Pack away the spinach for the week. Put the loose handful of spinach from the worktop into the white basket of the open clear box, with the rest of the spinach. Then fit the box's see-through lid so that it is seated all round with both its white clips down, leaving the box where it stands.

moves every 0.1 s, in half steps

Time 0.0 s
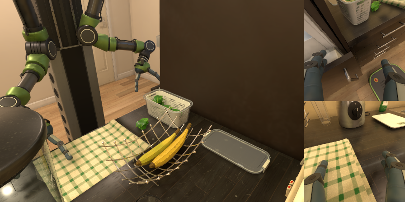C529 R416619360539550423411497454126t500425646i512574647m488574647e377559475 L496619501531565431405525481126t500575645i512426647m488426647e418552516

Rt500501500i500499500m500499500
R510496508498496499500t500509500i500491500m500491500 L499500502
R524490517494490498500t500512500i500488500m500488500
R547482530491482497500t500511500i500489500m500489500
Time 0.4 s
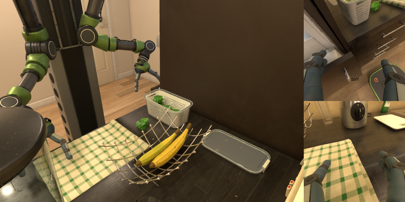C529 R419618361542549423413496451112t500435646i512564647m488564647e377559475 L496619501531565431405525481126t500575645i512426647m488426647e418552516

R568476544487474496500t500510499i500490499m500490499
R581474555482466496500t500511500i500489500m500489500
R588476559481462500500t500511500i500489500m500489500
R585480560484460505500t500501500i500499500m500499500
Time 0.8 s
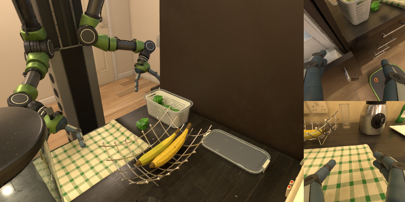C529 R433613370556541428424492435088t500447646i512552647m488552647e373558478 L496619501531565431405525481126t500575645i512426647m488426647e418552516

R582484557485460512500t500510500i500493500m500493500
R574486555488460517500t500503500i500497500m500497500
R569486553491462520500t500504500i500496500m500496500
R564486549494462523500t500507500i500494500m500494500
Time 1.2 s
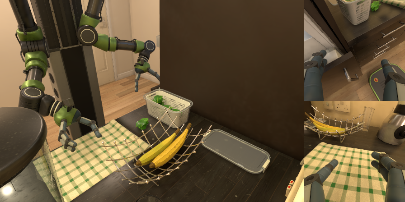C529 R446611380567543440442480421080t500451646i512548647m488548647e369558477 L496619501531565431405525481126t500575645i512426647m488426647e418552516

R559486545497464527500t500519498i500486499m500486499
R555488544499464529500t500506500i500496500m500496500
R551490543499466529500t500495500i500503500m500503500
R549492542501466530500
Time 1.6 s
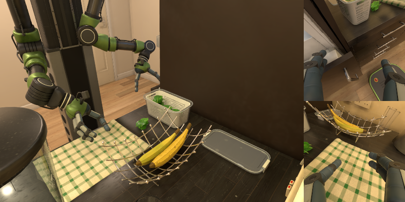C529 R456610388570554453464470412069t500457646i512544647m488544647e367559472 L496619501531565431405525481126t500575645i512426647m488426647e418552516

R549492542501466530500
R549492542501466530500t500497500
R547494541501466530500
R549494544501466530500
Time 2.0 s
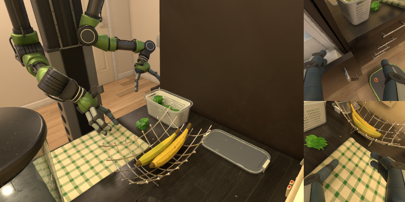C529 R464609395567566467488466407077t500453646i512546647m488546647e369560465 L496619501531565431405525481126t500575645i512426647m488426647e418552516

R548496546501466528500
R550496546501466528500
R550496546501464528500
R549496548501464528500
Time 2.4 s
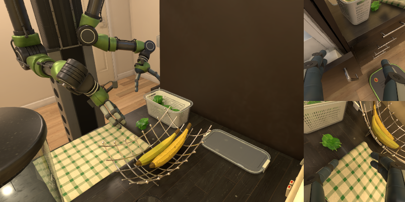C529 R473609404561577481513466407077t500453646i512546647m488546647e375561456 L496619501531565431405525481126t500575645i512426647m488426647e418552516

R549496550503464528500
R549496550504464527500
R547496548502466524500
R540496543501470522500
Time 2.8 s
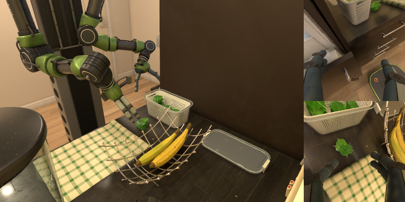C529 R481609412551586493537471412077t500453646i512546647m488546647e386561449 L496619501531565431405525481126t500575645i512426647m488426647e418552516

R531498534501478517500
R518498523501486511500
R509498511
hold
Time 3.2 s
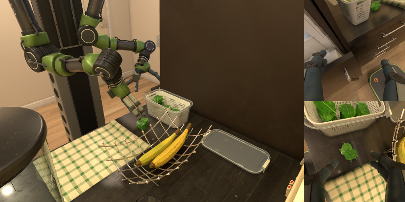C529 R484609416545589497546474415077t500453646i512546647m488546647e392560446 L496619501531565431405525481126t500575645i512426647m488426647e418552516

hold
hold
R503508503504494501500
R507520504507490504500t500503500i500497500m500497500
R512536508512482508500t500502500i500498500m500498500
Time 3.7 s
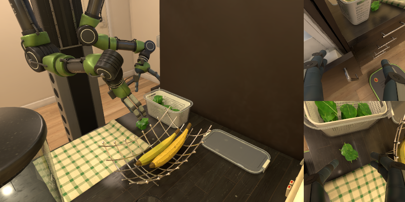C529 R485610416545589500549476416076t500453646i512546647m488546647e394559445 L496619501531565431405525481126t500575645i512426647m488426647e418552516

R518546510514478509500t500503500i500498500m500498500
R520550511516476510500t500500499
R519548513514478509500
R517542512512482508500
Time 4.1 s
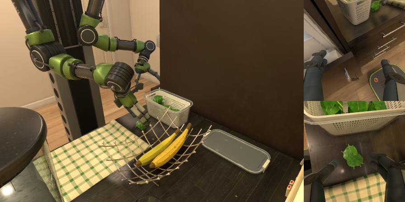C529 R488618418539591514560486422073t500455645i512545647m488545647e402557440 L496619501531565431405525481126t500575645i512426647m488426647e418552516

R513534511509486505500
R506520506505490504500t500500501
hold
hold
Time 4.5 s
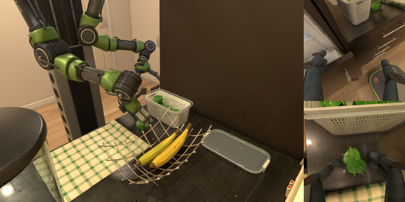C529 R490623419535592520566491425073t500454646i512545647m488544647e408555437 L496619501531565431405525481126t500575645i512426647m488426647e418552516

R499500502t500504500i500496500m500496500
Rt500511500i500488500m500488500
Rt500511500i500488500m500488500
Rt500512500i500488500m500488500
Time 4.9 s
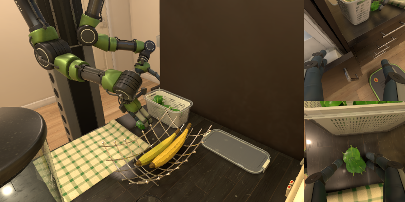C529 R490623420535592520566491426054t500463646i512534647m488535647e408555437 L496619501531565431405525481126t500575645i512426647m488426647e418552516

Rt500512500i500488500m500488500
Rt500502499i500500499m500499499
Rt500504498i500500499m500495498
Rt500507498i500498499m500493498
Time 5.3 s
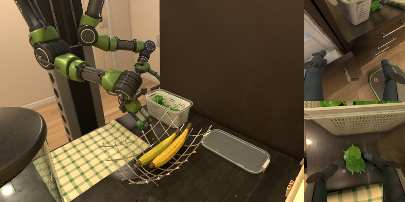C529 R490623420535592520566491426050t500466645i512531646m488534646e408555437 L496619501531565431405525481126t500575645i512426647m488426647e418552516

Ri500496499
Rt500509499i500495499m500490499
Ri500495499
hold
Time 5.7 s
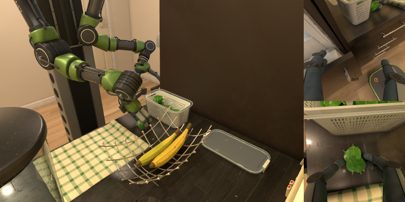C529 R490623420535592520566491426048t500467645i512530646m488534647e408555437 L496619501531565431405525481126t500575645i512426647m488426647e418552516

Rm500490498
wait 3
R497498501
hold
R497498503
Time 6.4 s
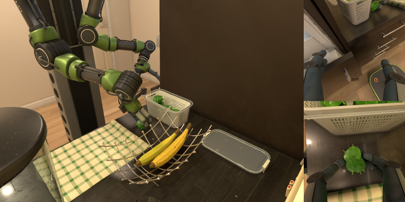C529 R490623420535592520566491426048t500467645i512529646m488534647e408555437 L496619501531565431405525481126t500575645i512426647m488426647e418552516

hold
R497498501
hold
hold
R499486502501506498500
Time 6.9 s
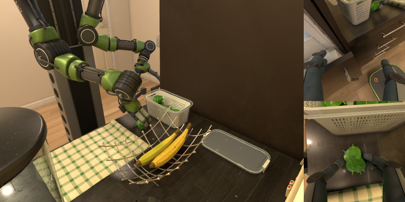C529 R490623420535592520566491425048t500467645i512529646m488534647e408555437 L496619501531565431405525481126t500575645i512426647m488426647e418552516

R499472502499512497500
R499452504497522495500
R499436504494528492500
R498424506495534490500
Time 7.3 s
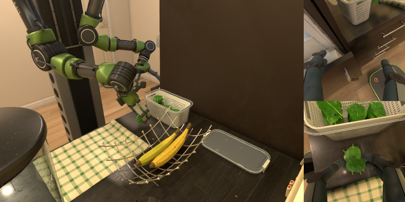C529 R490615420540591513555487418048t500467645i512529646m488534647e403557440 L496619501531565431405525481126t500575645i512426647m488426647e418552516

R500418506493538489500
R504418506493540489500
R514420509495538490500
R537426515496528492500
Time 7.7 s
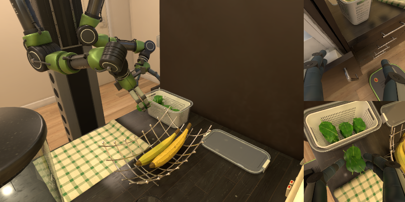C529 R491601421547588500534482408048t500467645i512529646m488534647e396559444 L496619501531565431405525481126t500575645i512426647m488426647e418552516

R560438522499516496500
R586462527502502501500
R604486531505490504500
R607502532506484506500
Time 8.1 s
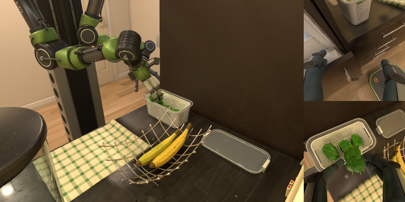C529 R506595425546589500534483407048t500467645i512529646m488534647e406556442 L496619501531565431405525481126t500575645i512426647m488426647e418552516

R599506531506482506500
R578506526504486506500
R555504519503490503500 L497498501
R528502511
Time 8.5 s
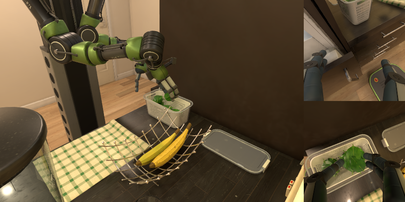C529 R520596429542590506541487410048t500467645i512529646m488534647e421549439 L497619501531565431405525481126t500575645i512426647m488426647e418552516

R511498506
hold
hold
hold
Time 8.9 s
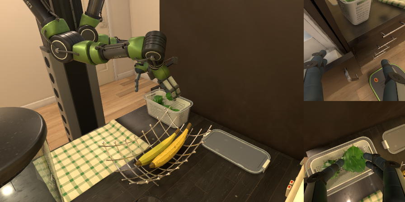C529 R521596430543590507542487410048t500467645i512529646m488534647e423548438 L496619501531565431405525481126t500575645i512426647m488426647e418552516

R498516499500496500500
R498532499501492503500
R498544499503488505500
R498548499503486505500
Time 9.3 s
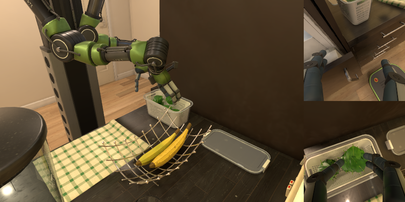C529 R521602430541591510546489412048t500467645i512529646m488534647e424547438 L496619501531565431405525481126t500575645i512426647m488426647e418552516

R498546499503486505500
R498542499503488505500t500506499i500496499m500493499
R496528501t500502500i500499500m500497500
R497512501t500499500i500501500m500501500
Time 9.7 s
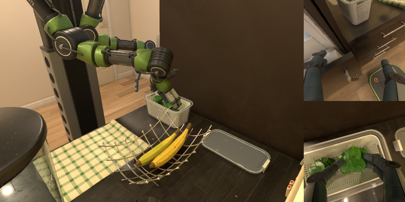C529 R521609429538592513552491415049t500466646i512530646m488534647e428545436 L497619501531565431405525481126t500575645i512426647m488426647e418552516

Rt500498500i500502500m500502500
Rt500497500i500504500m500503500
Rt500496500i500505500m500504500
hold
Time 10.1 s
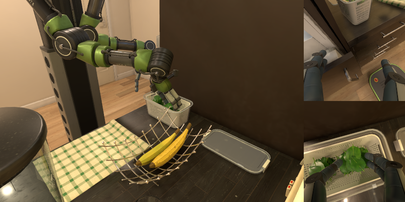C529 R521609430538592513552491415056t500463646i512534646m488538647e428545436 L496619501531565431405525481126t500575645i512426647m488426647e418552516

Ri500505500m500501500
hold
hold
hold
R496490499497496495500 L494502498497506495500
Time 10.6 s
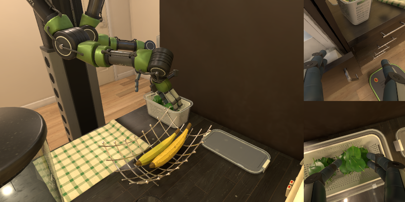C529 R521609429537592513552491415059t500461646i512537646m488538647e428545436 L496619501531565431405525481126t500575645i512426647m488426647e418552516

R494480498496492488500 L492506497494512492500
R491466497492486480500 L487512494492520485500
R489454494488482473500 L484514490489528482500
R484448492486480468500 L483516488487532477500
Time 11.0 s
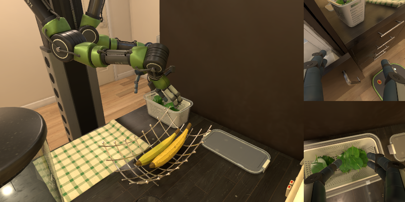C529 R520604429546588512557482419059t500461646i512537646m488538647e423548437 L495621499528560425406531489126t500575645i512426647m488426647e419552516

R480444489484478465500 L484516486485536476500
R475446485484478465500 L484516486485536476500
R470450482484476465500 L482516485486538478500
R463458479484476465500 L482514485486538478500
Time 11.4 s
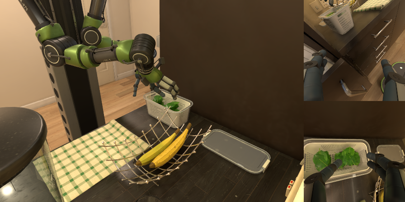C529 R517595426561578512561463430060t500461646i512537646m488538647e414553440 L492623497519549415410544506126t500575645i512426647m488426647e422554518

R458464475484476465500 L485510482487540481500
R455470472484478465500 L486506480487540481500
R453474471484478465500 L486504478489542484500
R450476473484476465500 L486500472492542485500
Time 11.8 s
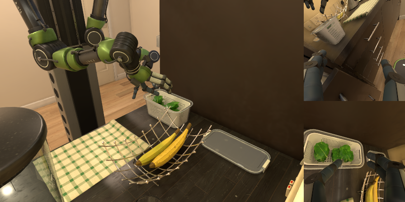C529 R510589422575565515560444443060t500461646i512537646m488538647e403557441 L489625493502541409420555523126t500575645i512426647m488426647e426556523

R449476470484476465500 L489496465496544486500
R451476471484476465500 L486492455501542485500
R451476471484478465500 L484490446505542485500
R451476469484478465500 L483486437510540482500
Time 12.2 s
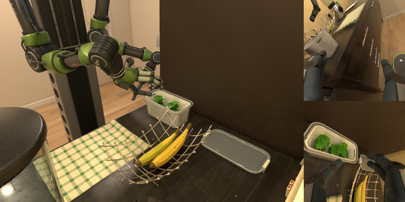C529 R502584416584550521554428457060t500461646i512537646m488538647e393559444 L487624486482542411433561542126t500575645i512426647m488426647e429557531

R451478469484478465500 L481484432513538479500
R451478469484478465500 L475480430515532473500
R451476469484478465500 L474474434517528470500
R451476469482478465500 L473464442514524465500
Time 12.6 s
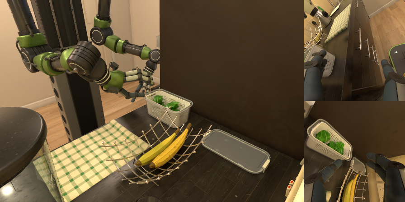C529 R494580411589534529542414471060t500461646i512537646m488538647e387561446 L483621474471553420453564560126t500575645i512426647m488426647e431557542

R453476470482476465500 L476454452511518461500
R453478471484476465500 L486442459508514458500
R453476470484476465500 L498432463506512458500
R453476470485478463500 L511422461505512455500
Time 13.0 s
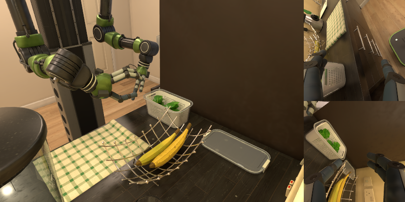C529 R486576406590518540526405484060t500461646i512537646m488538647e385561446 L481613466478565427476569569126t500575645i512426647m488426647e433556552

R453476470485478463500 L523418457505512455500
R455476470486478466500 L535414453506512456500
R459478471485480470500 L545410448508512458500
R467482478487484475500 L555410443508512458500
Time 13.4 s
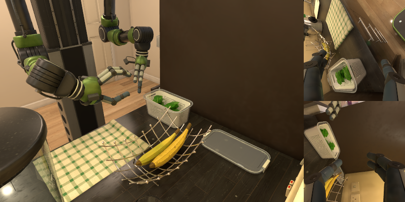C529 R478571400586503550507400495060t500461646i512537646m488538647e385561443 L486598458491572431499569573126t500575645i512426647m488426647e441557553

R475488485491488482500 L565414438508514458500
R485492493495492490500 L576426431508516458500
L583440422509518461500
L590458414512518464500
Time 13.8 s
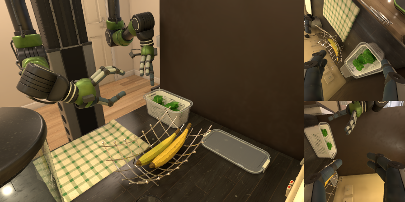C529 R475570398583499555499400499060t500461646i512537646m488538647e385560442 L500585447503576436523562575126t500575645i512426647m488426647e452561539

L594472409515518469500
L597482406516518472500
L597488406517516474500
L597490406519516475500
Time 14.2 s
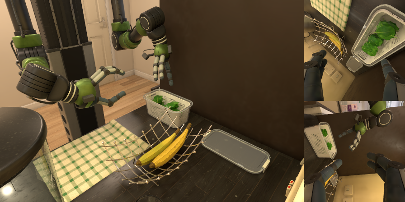C529 R475570398583499555499400499060t500461646i512537646m488538647e385560442 L517582430509581442541550577126t500575645i512426647m488426647e464560519

L597492406519516475500
L597494406519516475500
L597494406519516475500
L595496405519516475500
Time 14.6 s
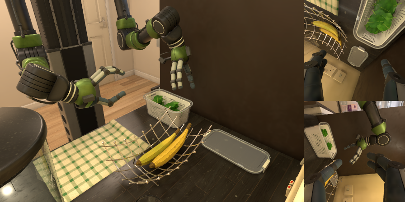C529 R475570398583499555499400499060t500461646i512537646m488538647e385560442 L534581414516586451554533577126t500575645i512426647m488426647e475555499

L595496405518516477500
L595496405518516477500
L596496408518516477500
L593496411518516477500
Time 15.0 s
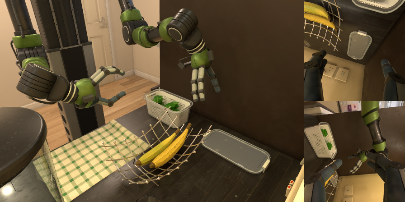C529 R475570398583499555499400499060t500461646i512537646m488538647e385560442 L551581398523589460565516574126t500575645i512426647m488426647e485543481

L587496417518516477500
L569496433515514482500
L548496453511510487500
L525498475
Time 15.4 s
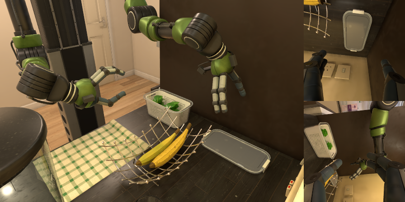C529 R475570398583499555499400499060t500461646i512537646m488538647e385560442 L565580385530589467572502569126t500575645i512426647m488426647e493528467

hold
L502500501
hold
hold
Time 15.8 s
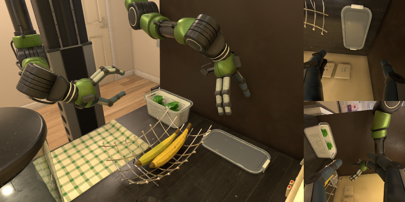C529 R475570398583499555499400499060t500461646i512537646m488538647e385560442 L566580384531589467573500568126t500575645i512426647m488426647e494526465

hold
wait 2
R501498503 L499496504
hold
hold
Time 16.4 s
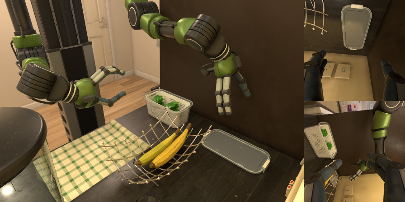C529 R475570398583499555499400499060t500461646i512537646m488538647e385560442 L566580383531589467573500569126t500575645i512426647m488426647e494526466

hold
hold
R499506504e501508496 L499506504e501504498
R499520504e501520496 L499520504e501518498
R499538504e501538496 L499536504e501534498
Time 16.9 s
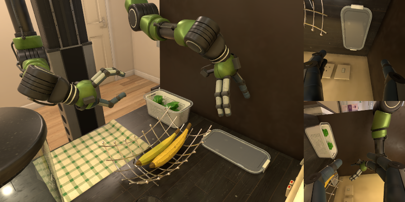C529 R475572398583499555499400499060t500461646i512537646m488538647e385562442 L566583384531589467573500569126t500575645i512426647m488426647e494527466

R499552502e501548496 L499552504e501544496
R499564502e501552496 L499564502e503548497
R499562502e501554496 L499560502e503548497
R499558502e501554496 L499556502e501550496
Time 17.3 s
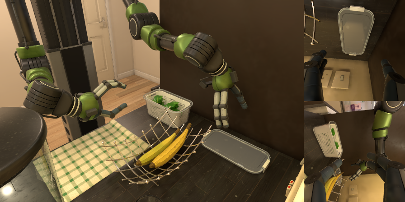C529 R475583398583499555499400499060t500461646i512537646m488538647e385570442 L566593384531589467573500569126t500575645i512426647m488426647e494536466

R499554502e501554496 L499554504e501550498
R499552502e501552496 L499552504e501550498
R499550502e501552496 L499550504e501548498
R499550502e501552496 L499548502e503548497
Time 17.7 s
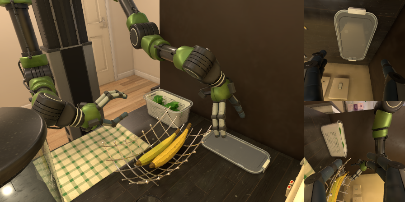C529 R475592398583499555499400499060t500461646i512537646m488538647e385580442 L566603384531589467573500569126t500575645i512426647m488426647e494545466

R499550502e501552496 L499550502e501550496
R499546504e501554496 L499544502e501550498
R499532504e501548496 L499534504e501546498
R499516504
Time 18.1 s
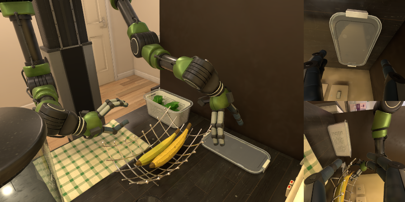C529 R475599398583499555499400499060t500461646i512537646m488538647e385589442 L566610384531589467573500569126t500575645i512426647m488426647e494554466

hold
R499500502
hold
hold
hold
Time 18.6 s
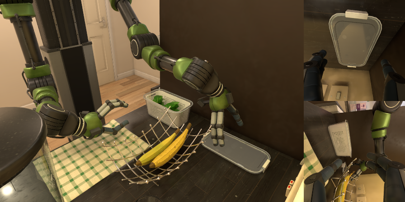C529 R475600398583499555499400499060t500461646i512537646m488538647e385590442 L566610384531589467573500569126t500575645i512426647m488426647e494556466

L498512499
L496524499
L494536498
L494540498499500497500
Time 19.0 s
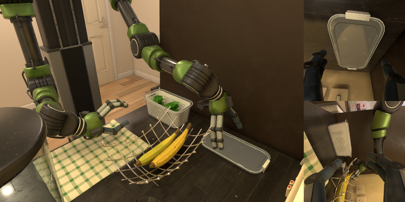C529 R475600398583499555499400499060t500461646i512537646m488538647e385590442 L566614383531589467573500569126t500575645i512426647m488426647e494555465

L496538499
L496536501
L497532503
L499528504
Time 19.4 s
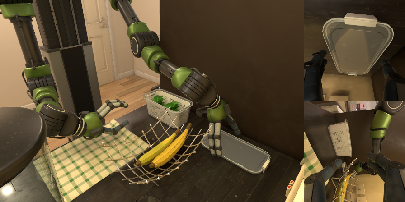C529 R475600398583499555499400499060t500461646i512537646m488538647e385590442 L565621383532589467573500569126t500575645i512426647m488426647e494553464

L499516504
hold
hold
Lt500496500i500504500m500504500
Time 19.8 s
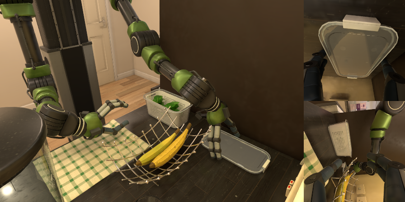C529 R475600398583499555499400499060t500461646i512537646m488538647e385590442 L565623383532589467573500569126t500575645i512426647m488426647e494552463

Lt500488500i500512500m500512500
Lt500488500i500512500m500512500
Lt500489500i500511500m500511500
Lt500495503i500503502m500503502
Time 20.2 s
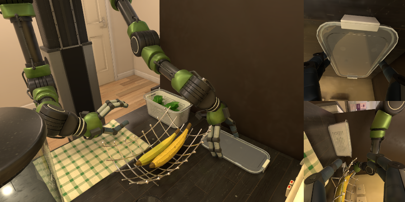C529 R475600398583499555499400499060t500461646i512537646m488538647e385590442 L565623383532589467573500569116t500568644i512435646m488435646e494553463

Lt500480505i500513504m500513504
Lt500466504i500524504m500524504
Lt500463503i500529504m500529504
L499496504t500464501i500531503m500531503
L501488504
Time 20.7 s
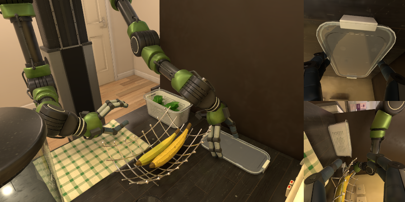C529 R475600398583499555499400499060t500461646i512537646m488538647e385590442 L565623383532589467573500569114t500565646i512434647m488434647e494553463

L504478508
L510468514
L513464517
L514466520
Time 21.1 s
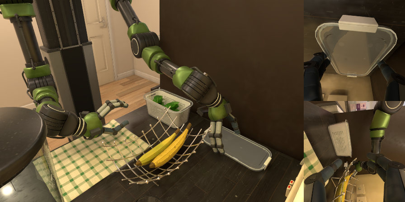C529 R475600398583499555499400499060t500461646i512537646m488538647e385590442 L567619384532589467573500569114t500564646i512434647m488434647e494555465

L511474516
L509482511
hold
hold
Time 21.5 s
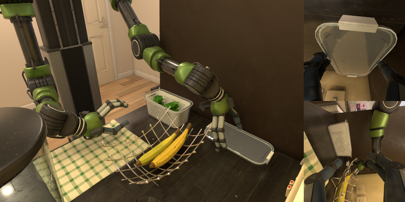C529 R475600398583499555499400499060t500461646i512537646m488538647e385590442 L569616386532589467573500569114t500564646i512434647m488434647e495557467

hold
hold
R499492502e501492496 L499490504e504486495
R499478502e501478496 L499476504e504472495
R499460502e501462496 L499458504e504456495
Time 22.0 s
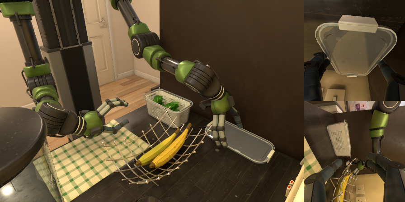C529 R475598398583499555499400499060t500461646i512537646m488538647e385589442 L569613386532589467573500569114t500564646i512434647m488434647e495555467

R499444504e501452496 L499444504e503446497
R499436504e501446496 L497434503e503442497
R499436504e501446496 L497434503e503440497
R499438502e503446497 L499438504e503440497
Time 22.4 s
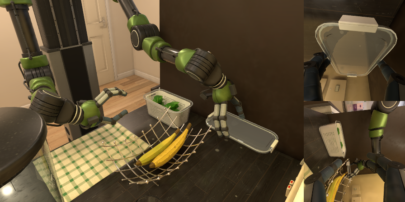C529 R475587398583499555499400499060t500461646i512537646m488538647e385580442 L569603386532589467573500569114t500564646i512434647m488434647e494547467

R499444502e503446497 L499444502e504440495
R499444502e501446496 L499444502e504440495
R499446502e501446496 L499444502e504440495
R499446504e501446496 L499444504e503442497
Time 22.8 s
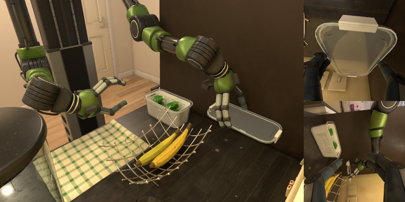C529 R475578398583499555499400499060t500461646i512537646m488538647e385571442 L569593386532589467573500569114t500564646i512434647m488434647e494537467

R499448504e501446496 L499446504e503442497
R499452504e501446498 L499452504e504440495
R499464502e501450496 L499462504e504442495
R499478502
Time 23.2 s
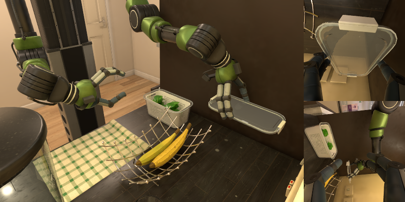C529 R475570398583499555499400499060t500461646i512537646m488538647e385562442 L569586386532589467573500569114t500564646i512434647m488434647e495528467

hold
hold
R499498502
hold
hold
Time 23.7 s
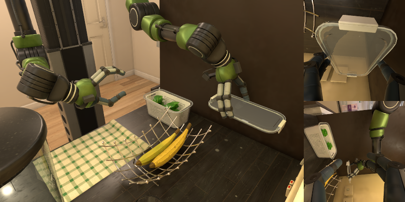C529 R475570398583499555499400499060t500461646i512537646m488538647e385560442 L569586386532589467573500569114t500564646i512434647m488434647e495527467

R508512509t500508500i500492501m500492500 L487488515499500502500
R518528516t500512500i500488501m500488500 L471482528496500505500
R532554530501500498500t500512500m500488500 L446480547493502508500
R542570537t500502500i500499500m500498500 L423484559487504513500
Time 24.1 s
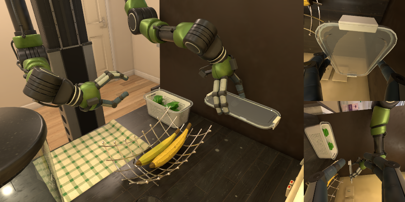C529 R478574400583498555499400499040t500471646i512528647m488529647e385560442 L565584389530589465573502569114t500564646i512434647m488434647e492533472

R547582543t500505499i500496499m500496499 L404486567484504518500
R547580541t500501500i500499500m500499500 L395488568480506523500
R537568534t500505499i500495499m500496499 L390490569479506525500
R528548524t500507498i500494499m500494499 L390494569478506526500
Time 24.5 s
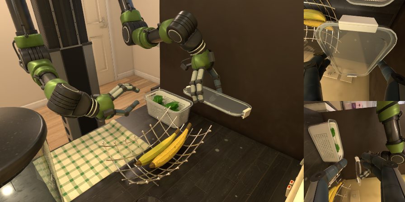C529 R486588407583497555498400498035t500474645i512526647m488526646e386560443 L547582400518587455574518565114t500564646i512434647m488434647e482548487

R515528513t500501500i500499500m500499500 L390494569478506526500
Rt500503500i500498500m500498500 L389494566478508528500
R501502504t500498502i500500501m500500501 L389494566478508528500
Rt500501500i500498500m500498500 L388494568478508528500
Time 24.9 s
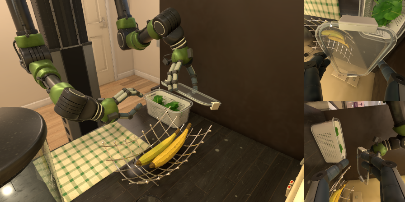C529 R488592408583498555498400499029t500478645i512523646m488523646e387560443 L528581411503582443572538559114t500564646i512434647m488434647e473556503

Rt500498500i500500501m500499500 L390494569478506526500
Rt500499500 L390494569478506526500
Ri500501500 L389494566476508528500
L389494566476508528500
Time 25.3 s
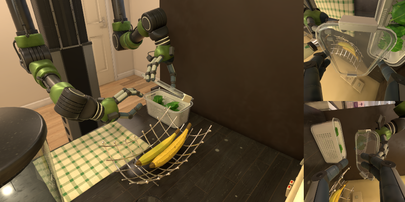C529 R488592408583498555498400499030t500476645i512523647m488523646e387560443 L509580422489573433566555550114t500564646i512434647m488434647e463561520

L394494564478506526500
L402494560479506525500
L421496547485506520500
L444498534489504515500
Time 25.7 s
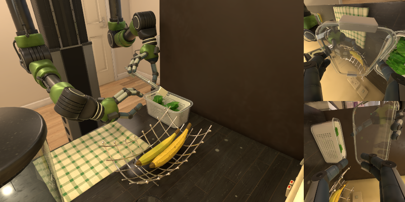C529 R488592408583498555498400499030t500476645i512523647m488523646e387560443 L492579432477562425559570540114t500564646i512434647m488434647e454561537

L468498519493502508500
hold
L494498504
hold
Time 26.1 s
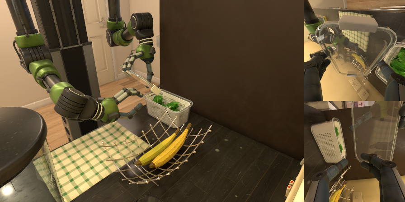C529 R488592408583498555498400499030t500476645i512523647m488523646e387560443 L488579434474559424557573538114t500564646i512434647m488434647e451560541

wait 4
L497500501
hold
hold
hold
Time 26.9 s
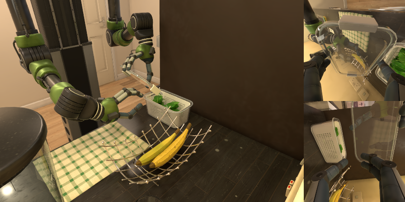C529 R488592408583498555498400499030t500476645i512523647m488523646e387560443 L488579434474559424557573538114t500564646i512434647m488434647e451560541

R512494508
R527488515
R543482523
R549480525498498499500
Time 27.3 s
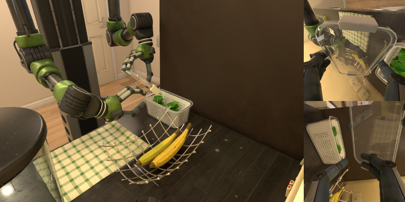C529 R492590410583498555498400499030t500476645i512523647m488523646e388560443 L487579434474559424557573538114t500564646i512434647m488434647e451560541

R544484513
R537488498
R527492484
R520496477
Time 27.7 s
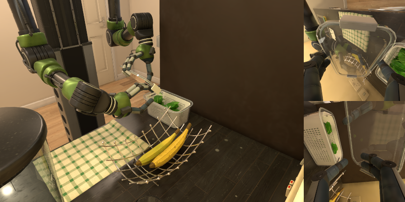C529 R499588411583498556498400499030t500476645i512523646m488523646e392559440 L488579434474559424557573538114t500564646i512434647m488434647e451560541

R517498476
R511498480
R498498499
R478502528m500501500
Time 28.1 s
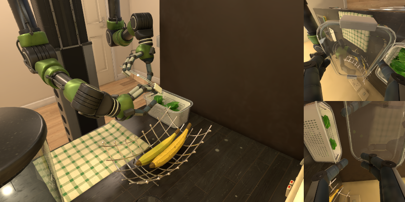C529 R501588407583498556498400499030t500476645i512523646m488523646e394558437 L488579434474559424557573538114t500564646i512434647m488434647e451560541

R454506561
R435506586
R426504602
R423502609500500500500
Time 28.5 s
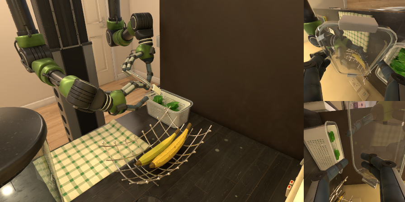C529 R492589420583498556498400500030t500476645i512523646m488523646e384561448 L487579434474559424557573538114t500564646i512434647m488434647e451560541

R429498609
R437494605
R450492586
R461494567
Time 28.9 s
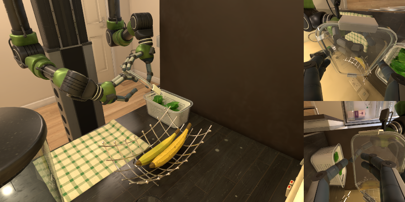C529 R481589437583499555499400500030t500476645i512523646m488523646e369561461 L487579434474559424557573538114t500564646i512434647m488434647e451560541

R471496549
R476498540
R478498535m500500501
R478498528 Li500532503
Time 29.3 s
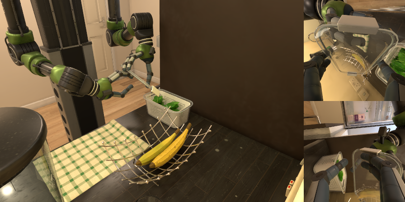C529 R476588445583498555499400499030t500476645i512523646m488523646e362559466 L487579434474559424557573538113t500564646i512434647m488434647e451560541

R476500515
R474502495
R466504476
R461506466
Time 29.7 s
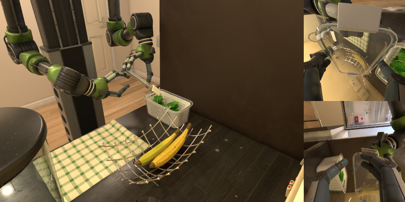C529 R472589445583498556498400500030t500476645i512523646m488523647e360559469 L487579434474559424557573538113t500564646i512434647m488434647e451560541

R465506467
R473504474
R484502486
R491500495
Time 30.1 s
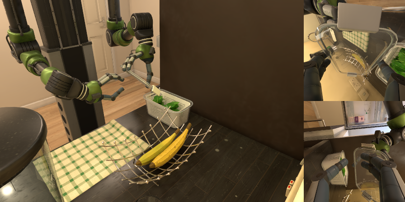C529 R467590440583498556498400499030t500476645i512523646m488523647e362559470 L487579434474559424557573538113t500564646i512434647m488434647e451560541

hold
hold
hold
R488516498497498503500 L506500502504500495500
R480534496493494508500 L511502504508498490500
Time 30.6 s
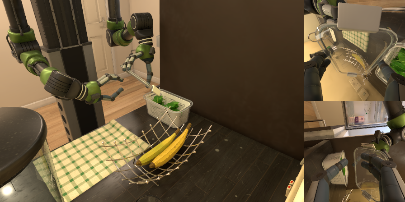C529 R466590440583499556499400500030t500476645i512523646m488523647e362559471 L488579434475560424557573538113t500564646i512434647m488434647e452561541

R488556504490490511500 L521506505515496482500
R504566518489488515500 L527510507519494475500
R527566532488486517500 L533512507523492470500
R543558542488486517500 L535514508523492468500
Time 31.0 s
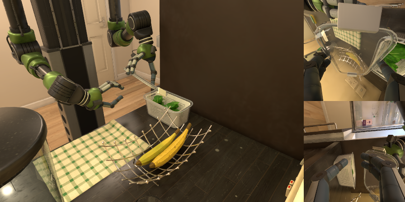C529 R466601442579509561506400506030t500476645i512523646m488523647e364559468 L492581435485570430565560547113t500564646i512434647m488434647e453561538

R554550548488486517500 L537514508524490466500
R556546548486488516500 L539514509524490466500
R549538542489490513500 L539514509524492466500
R539530534490492511500 L537514508524492466500
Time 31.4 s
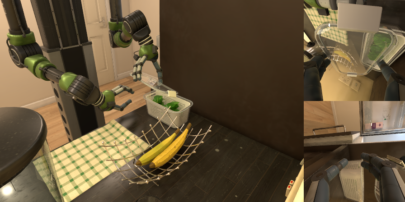C529 R476610450572520566515402514030t500476645i512523646m488523647e367561461 L500584437504581441572539558113t500564646i512434647m488434647e456561535

R522516522 L535516508524492466500
R509508511 L535518508524490466500
L539530509523492468500
L541544510523492470500
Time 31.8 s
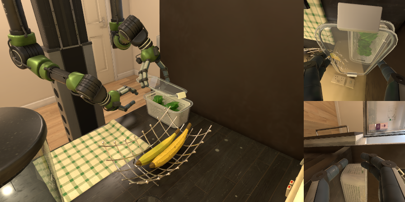C529 R479612452570524567518403517030t500476645i512523646m488523647e369561459 L507587438523586454574515565113t500564646i512434647m488434647e457561531

L533548507518494477500
L524542504512496483500
R499498502 L512524502506498489500
hold
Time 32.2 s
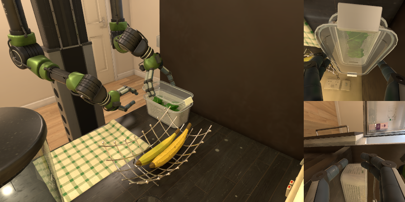C529 R479612452570524567518403517030t500476645i512523646m488523647e369561459 L512595439534586463573501568113t500564646i512434647m488434647e458561530

L499502502
hold
hold
hold
hold
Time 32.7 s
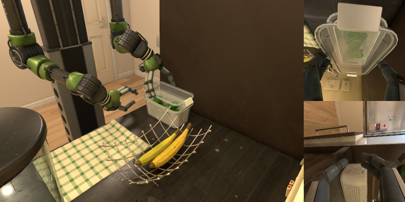C529 R479612452570524567518403517030t500476645i512523646m488523647e369561459 L513595439535586463573500568113t500564646i512434647m488434647e458561530

R510500508 L499510502
R520500515 L499522502
R528500522 L499532502
R532498525 L502530501
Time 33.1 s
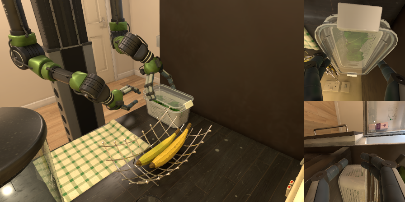C529 R482612455570524567517403517030t500476645i512523646m488523647e370561458 L513599439535586463573500568113t500564646i512434647m488434647e458561530

R532500525 L500524500498498499500
R532500525 L500518500
R530500523 L497514501
R526498522 L499512502
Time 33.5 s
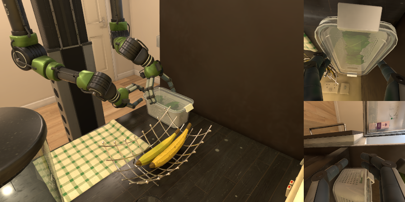C529 R488612459570524567517403517030t500476645i512523646m488523647e373561456 L513603439535586462572500569113t500564646i512434647m488434647e458561530

R518498515
L499504504
hold
hold
L499504502
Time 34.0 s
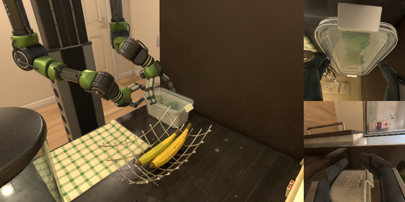C529 R490612460570524567518403517030t500476645i512523646m488523647e375561455 L513603439535586462572500569113t500564646i512434647m488434647e458561531

hold
R501500498
R506500494
R510500489
R513498485
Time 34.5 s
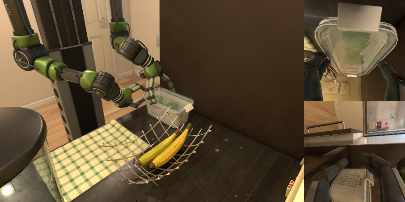C529 R491612459570524567517403517030t500476645i512523646m488523647e376561455 L513603439535586462572500569113t500564646i512434647m488434647e458561530

R514498484
R516498484
R513498487
R509498492m500502500
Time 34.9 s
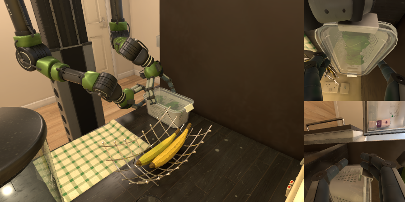C529 R493612456570524567517403517030t500476645i512523646m488522647e379561453 L513603439535586462572500569113t500564646i512434647m488434647e458561530

R503500499502500501500
hold
R500498500
hold
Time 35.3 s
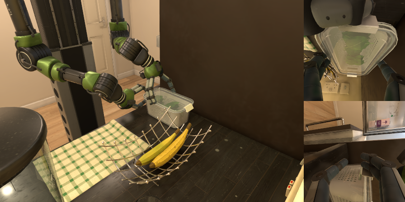C529 R493612456570524567518403516030t500476645i512523646m488523647e380561453 L513603439535586462573500569113t500564646i512434647m488434647e458561531

Rm500501499
hold
hold
Rm500501500
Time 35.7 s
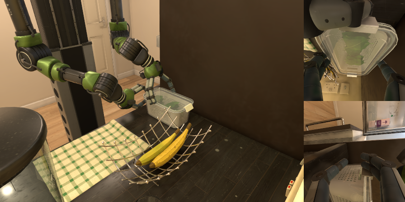C529 R493612456570524567518403516030t500476645i512523646m488523646e380561453 L513603439535586462573500569113t500564646i512434647m488434647e458561531

hold
hold
R503500499498500499500m500501501
R504498495
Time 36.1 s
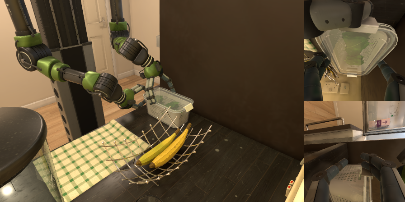C529 R494612456570524567517403517031t500476645i512523646m488524646e380561453 L513603439535586462573500569113t500564646i512434647m488434647e457561531

Rm500500501
R503498497
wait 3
R500500500 L497502501
R499500502 L497500503
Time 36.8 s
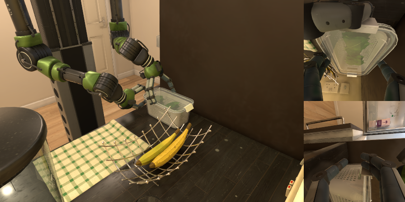C529 R494612455570524567517403517030t500476645i512523646m488524647e380561453 L513603439535586462573500569113t500564646i512434647m488434647e458561530

R499498504m500499500 L496500505
R496498505 L494500506502502501500
L494502506
L494504504
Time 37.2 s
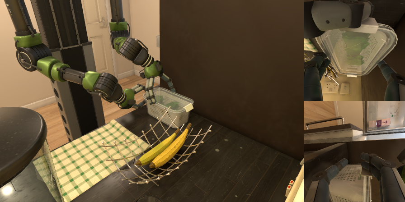C529 R494612456570524567517403517030t500476645i512523646m488523647e379561453 L513603439535586462573500568113t500564646i512434647m488434647e457561531

Rm500499499
hold
hold
hold
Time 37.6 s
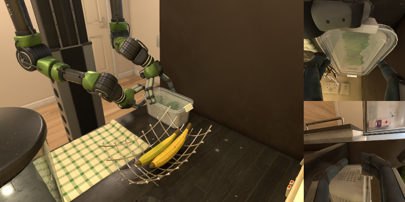C529 R494612456570524567517403517030t500476645i512523646m488523646e379561453 L513603439535586462573500568113t500564646i512434647m488434647e457561531

hold
hold
R498500499
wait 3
R500500500499504497500m500500501
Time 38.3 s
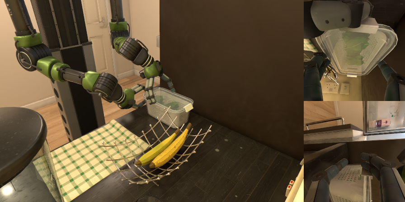C529 R493612456570524567517403517030t500476645i512523646m488523646e379561453 L513603439535586462573500568113t500564646i512434647m488434647e457561531

R500500500497506497500 L497506503
R500500500494510494500
R503500499492512493500m500499500
R503500499494512494500
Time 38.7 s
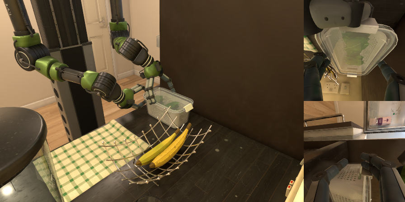C529 R494612456574524563515403519030t500476645i512523646m488524647e377561454 L513603439535586462573500568113t500564646i512434647m488434647e457561531

R503500499496508494500
R501498498497506497500
R501498498
Rm500499499
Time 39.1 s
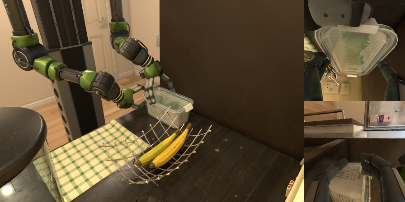C529 R494612455577524559514403521030t500476645i512523646m488523647e375561455 L513603439535586462573500568113t500564646i512434647m488434647e457561531

hold
hold
R500498500 L496508505
R497498501m500499500
L497510503
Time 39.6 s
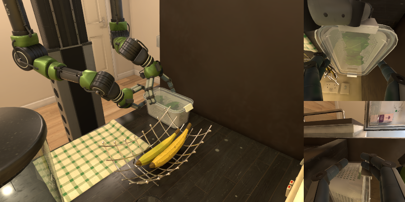C529 R494612456577524559514403521030t500476645i512523646m488523647e375561455 L513603439535586462573500568114t500564646i512434647m488434647e457561531

Rm500499500 L497512503
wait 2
R497500503 L497506503
R496500505 L497502503
R494500504 L497498503
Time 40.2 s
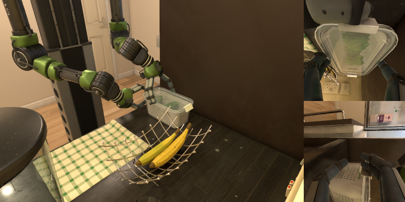C529 R494612456577524559514403521030t500476645i512523646m488523647e374561455 L513603439535586462573500568114t500565646i512434647m488434647e457561531

L497494503
R497498503 L497492503
Rm500501500
hold
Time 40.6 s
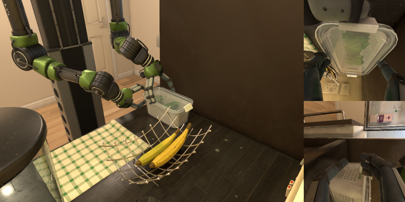C529 R493612456577524559514403521030t500476645i512523646m488523647e374561455 L513602439535586463573500568113t500565646i512434647m488434647e457561531

hold
hold
L499498502
L499500502
L499504502
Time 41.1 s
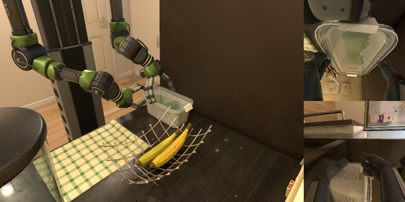C529 R493612456577524559514403521030t500476645i512523646m488523647e374561455 L513602439535586463573500568113t500565646i512434647m488434647e457561531

L497506501t500479503i500520503m500518503
Lt500497501i500503501m500503501
Lt500501500i500499500m500499500
Lt500502500i500497500m500497500
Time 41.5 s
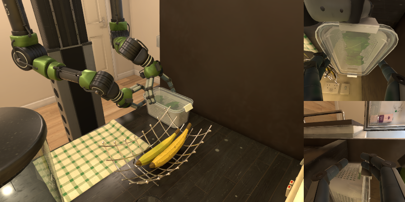C529 R493612456577524559514403521030t500476645i512523646m488523647e374561455 L513603439535586462573500568117t500567645i512433647m488433647e457561531

L499502502t500502500i500497500m500497500
Lt500506500i500495500m500495500
Lt500508500
Lt500506500i500497500m500497500
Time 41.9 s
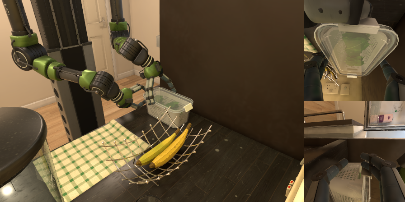C529 R493612456577524559514403521030t500476645i512523646m488523647e374561455 L513603439535586463573500568126t500573645i512427647m488428647e457561531

Lt500502500
Lm500499500
hold
hold
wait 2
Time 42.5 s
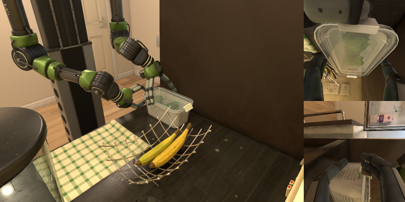C529 R493612456577524559514403521030t500476645i512523646m488523647e374561455 L513603439535586463573500568126t500575645i512426647m488426647e457561531

L501478498
L503460492500502500500
L508454482501510503500
L512462470506522508500
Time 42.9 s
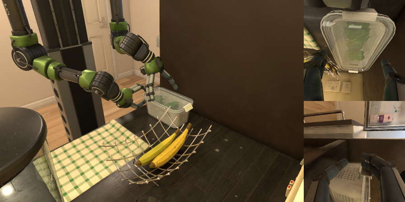C529 R493612456577524559514403521030t500476645i512523646m488523647e374561455 L514598437533587462575501566126t500575645i512426647m488426647e458561529

L517474463509532511500
L518484460508538513500
L518488460508542515500
L515490461509542516500
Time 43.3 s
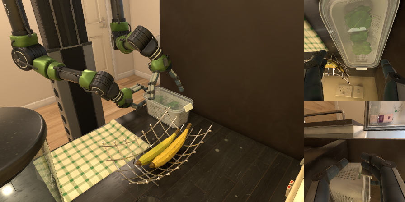C529 R493612456577524559514403521030t500476645i512523646m488523647e374561455 L516595430516591461588505547126t500575645i512426647m488426647e460561523

L515490463509542516500
L515490461509542516500
L515490461508542515500
L516490459508542515500
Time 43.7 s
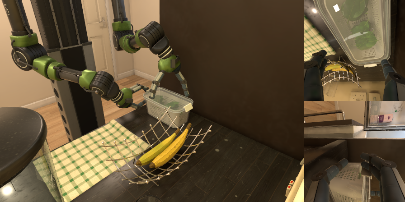C529 R493612456577524559514403521030t500476645i512523646m488523647e374561455 L519594423497594465596512524126t500575645i512426647m488426647e465560515

L515490461509542516500
L515490461509540516500
L514490465508536513500
L512494470505530510500
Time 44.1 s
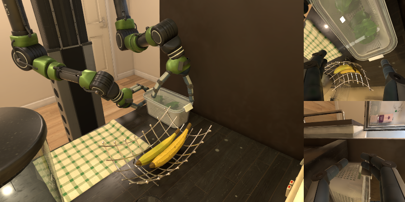C529 R493612456577524559514403521030t500476645i512523646m488523647e374561455 L521593417481594473598520502126t500575645i512426647m488426647e472557505

L507506479504520508500
L501520485
L498530493
L494534500
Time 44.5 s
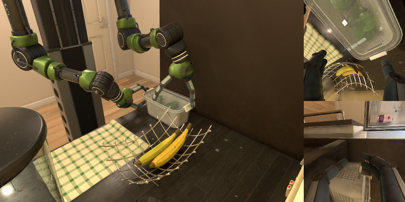C529 R493612456577524559514403521030t500476645i512523646m488523647e373561455 L522596414477594475597523496126t500575645i512426647m488426647e474555502

L494536504
L494532504
L497522503
hold
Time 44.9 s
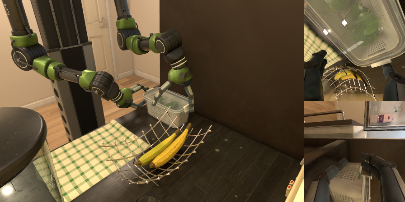C529 R493612456577524559514403521030t500476645i512523646m488523647e373561455 L521601414477594475597523496126t500575645i512426647m488426647e473556503

hold
L497500501
hold
hold
L499496502503500503500
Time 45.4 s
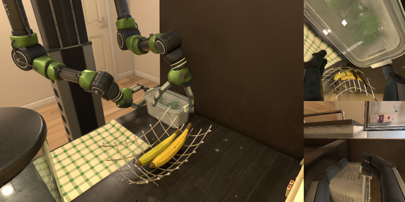C529 R493612456577524559514403521030t500476645i512523646m488523647e374561455 L521602414477594475597522496126t500575645i512426647m488426647e473556503

L499494502506500506500
L500490500511500510500
L497488501516500514500
L497486501518500516500
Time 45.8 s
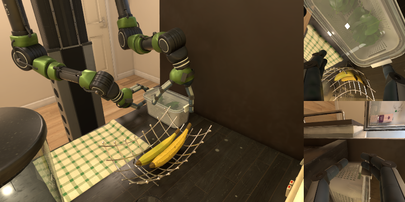C529 R493612456577524559514403521030t500476645i512523646m488523647e374561455 L521600414471594482596529498126t500575645i512426647m488426647e476554499

L497486501518500516500t500499501
L499488502515500513500
Rm500499500 L499492502511500510500
L497494501
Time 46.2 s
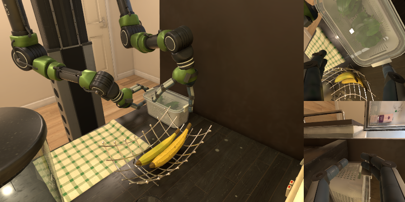C529 R493612456577524559514403521030t500476645i512523646m488523647e373561456 L521599414464593489593536500126t500576645i512426647m488426647e480551494

L497496501503500503500
hold
hold
Lt500498501
hold
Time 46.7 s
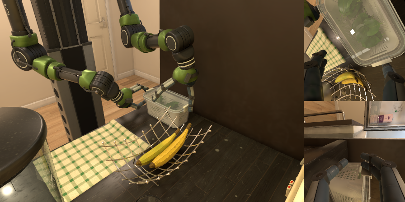C529 R493612456577524559514403521030t500476645i512523646m488523647e373561456 L521598414463592490593537501126t500576645i512426647m488426647e480551493

R500500500 L500490500
R503500499 L504476495t500497500
L506460494499498497500
L506452496498494493500t500500499
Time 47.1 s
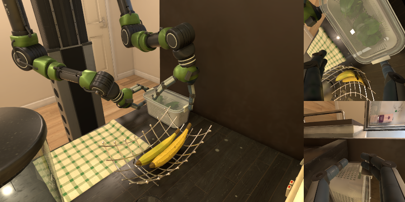C529 R494612456577524559514403521030t500476645i512523646m488523647e374561455 L521595414463592490593537501126t500573646i512426647m488426647e481550492

R490496499t500491500i500509500m500509500 L501450503494488487500
R473494499497500503500t500483500i500517500m500520499 L493448508492482480500t500502500
R449486489492500506500t500476500i500524500m500531498 L489448515487478475500
R427474473486500510500t500473500i500527500m500529499 L486446516487476470500
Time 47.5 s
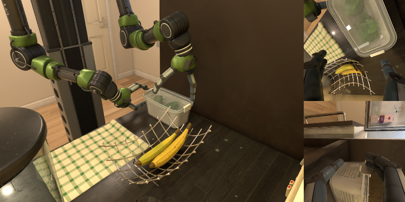C529 R490612455577526558515404523060t500461646i512537647m488540646e371561457 L522587414474595483596527508126t500575645i512426647m488426647e478552495

R415462450484502511500t500472500i500528500m500526500 L485446518487474470500
R413456433483502513500t500472500i500528500m500524501 L486448516487474470500
R420456424480502514500t500482500 L489456513489478475500
R430458419477502518500t500490499i500511499m500509500 L494468511491484482500
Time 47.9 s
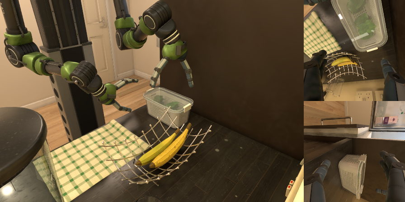C529 R476605445575537554523408532126t500428646i512571647m488572647e363560462 L520578417495596473597511521126t500575646i512426647m488426647e472555500

R443464424474502521500 L498478506496490488500
R454470430471502524500
R462472437468502525500
R468474439466502526500 L497498503
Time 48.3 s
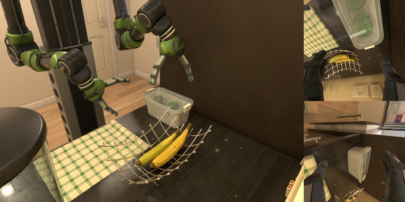C529 R467600432570555546534418546126t500425645i512574647m488574647e363560464 L520576417501596471597507525126t500575646i512426647m488426647e470556501

R470476439466502526500
R472476438466502526500
R472476438466502526500 L499498502
R472478438465502528500
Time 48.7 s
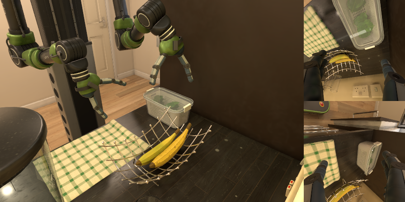C529 R462597420560573532546435561126t500425645i512574647m488574647e366560462 L520575417501596471597507525126t500575646i512426647m488426647e470556501

R472478438463502528500
R474478439464502526500
R473478442466502525500
R474480445468504525500
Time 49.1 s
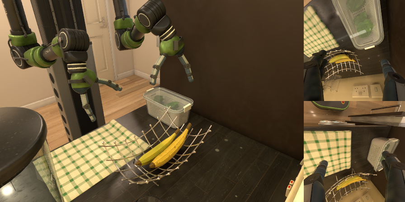C529 R457593409548587514555457572126t500425645i512574647m488574647e370561459 L520575417501596471597507525126t500575646i512426647m488426647e470556501

R478482453471502522500
R482488465478502516500
R489492477486500510500
hold
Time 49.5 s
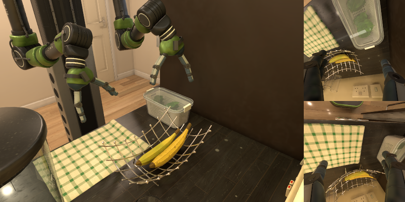C529 R453591401539592501560474576126t500425645i512574647m488574647e372561457 L520575417501596471597507525126t500575646i512426647m488426647e470556501

hold
R497498501
hold
hold
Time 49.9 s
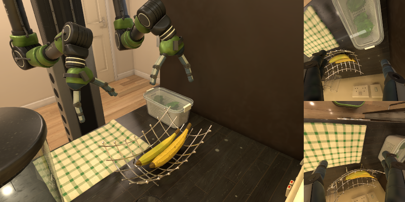C529 R453591401538593501560475576126t500425645i512574647m488574647e372561457 L520575417501596471597507525126t500575646i512426647m488426647e470556501

hold
hold
hold
hold
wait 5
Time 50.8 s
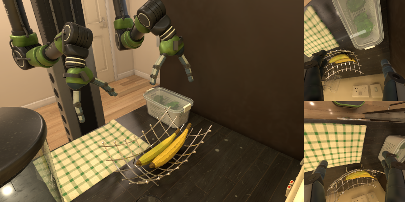C529 R453591401538593501560475576126t500425645i512574647m488574647e372561457 L520575417501596471597507525126t500575646i512426647m488426647e470556501

hold
hold
hold
hold
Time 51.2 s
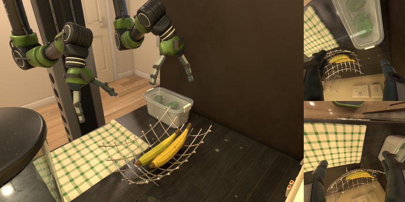C529 R453591401538593501560475576126t500425645i512574647m488574647e372561457 L520575417501596471597507525126t500575646i512426647m488426647e470556501

done
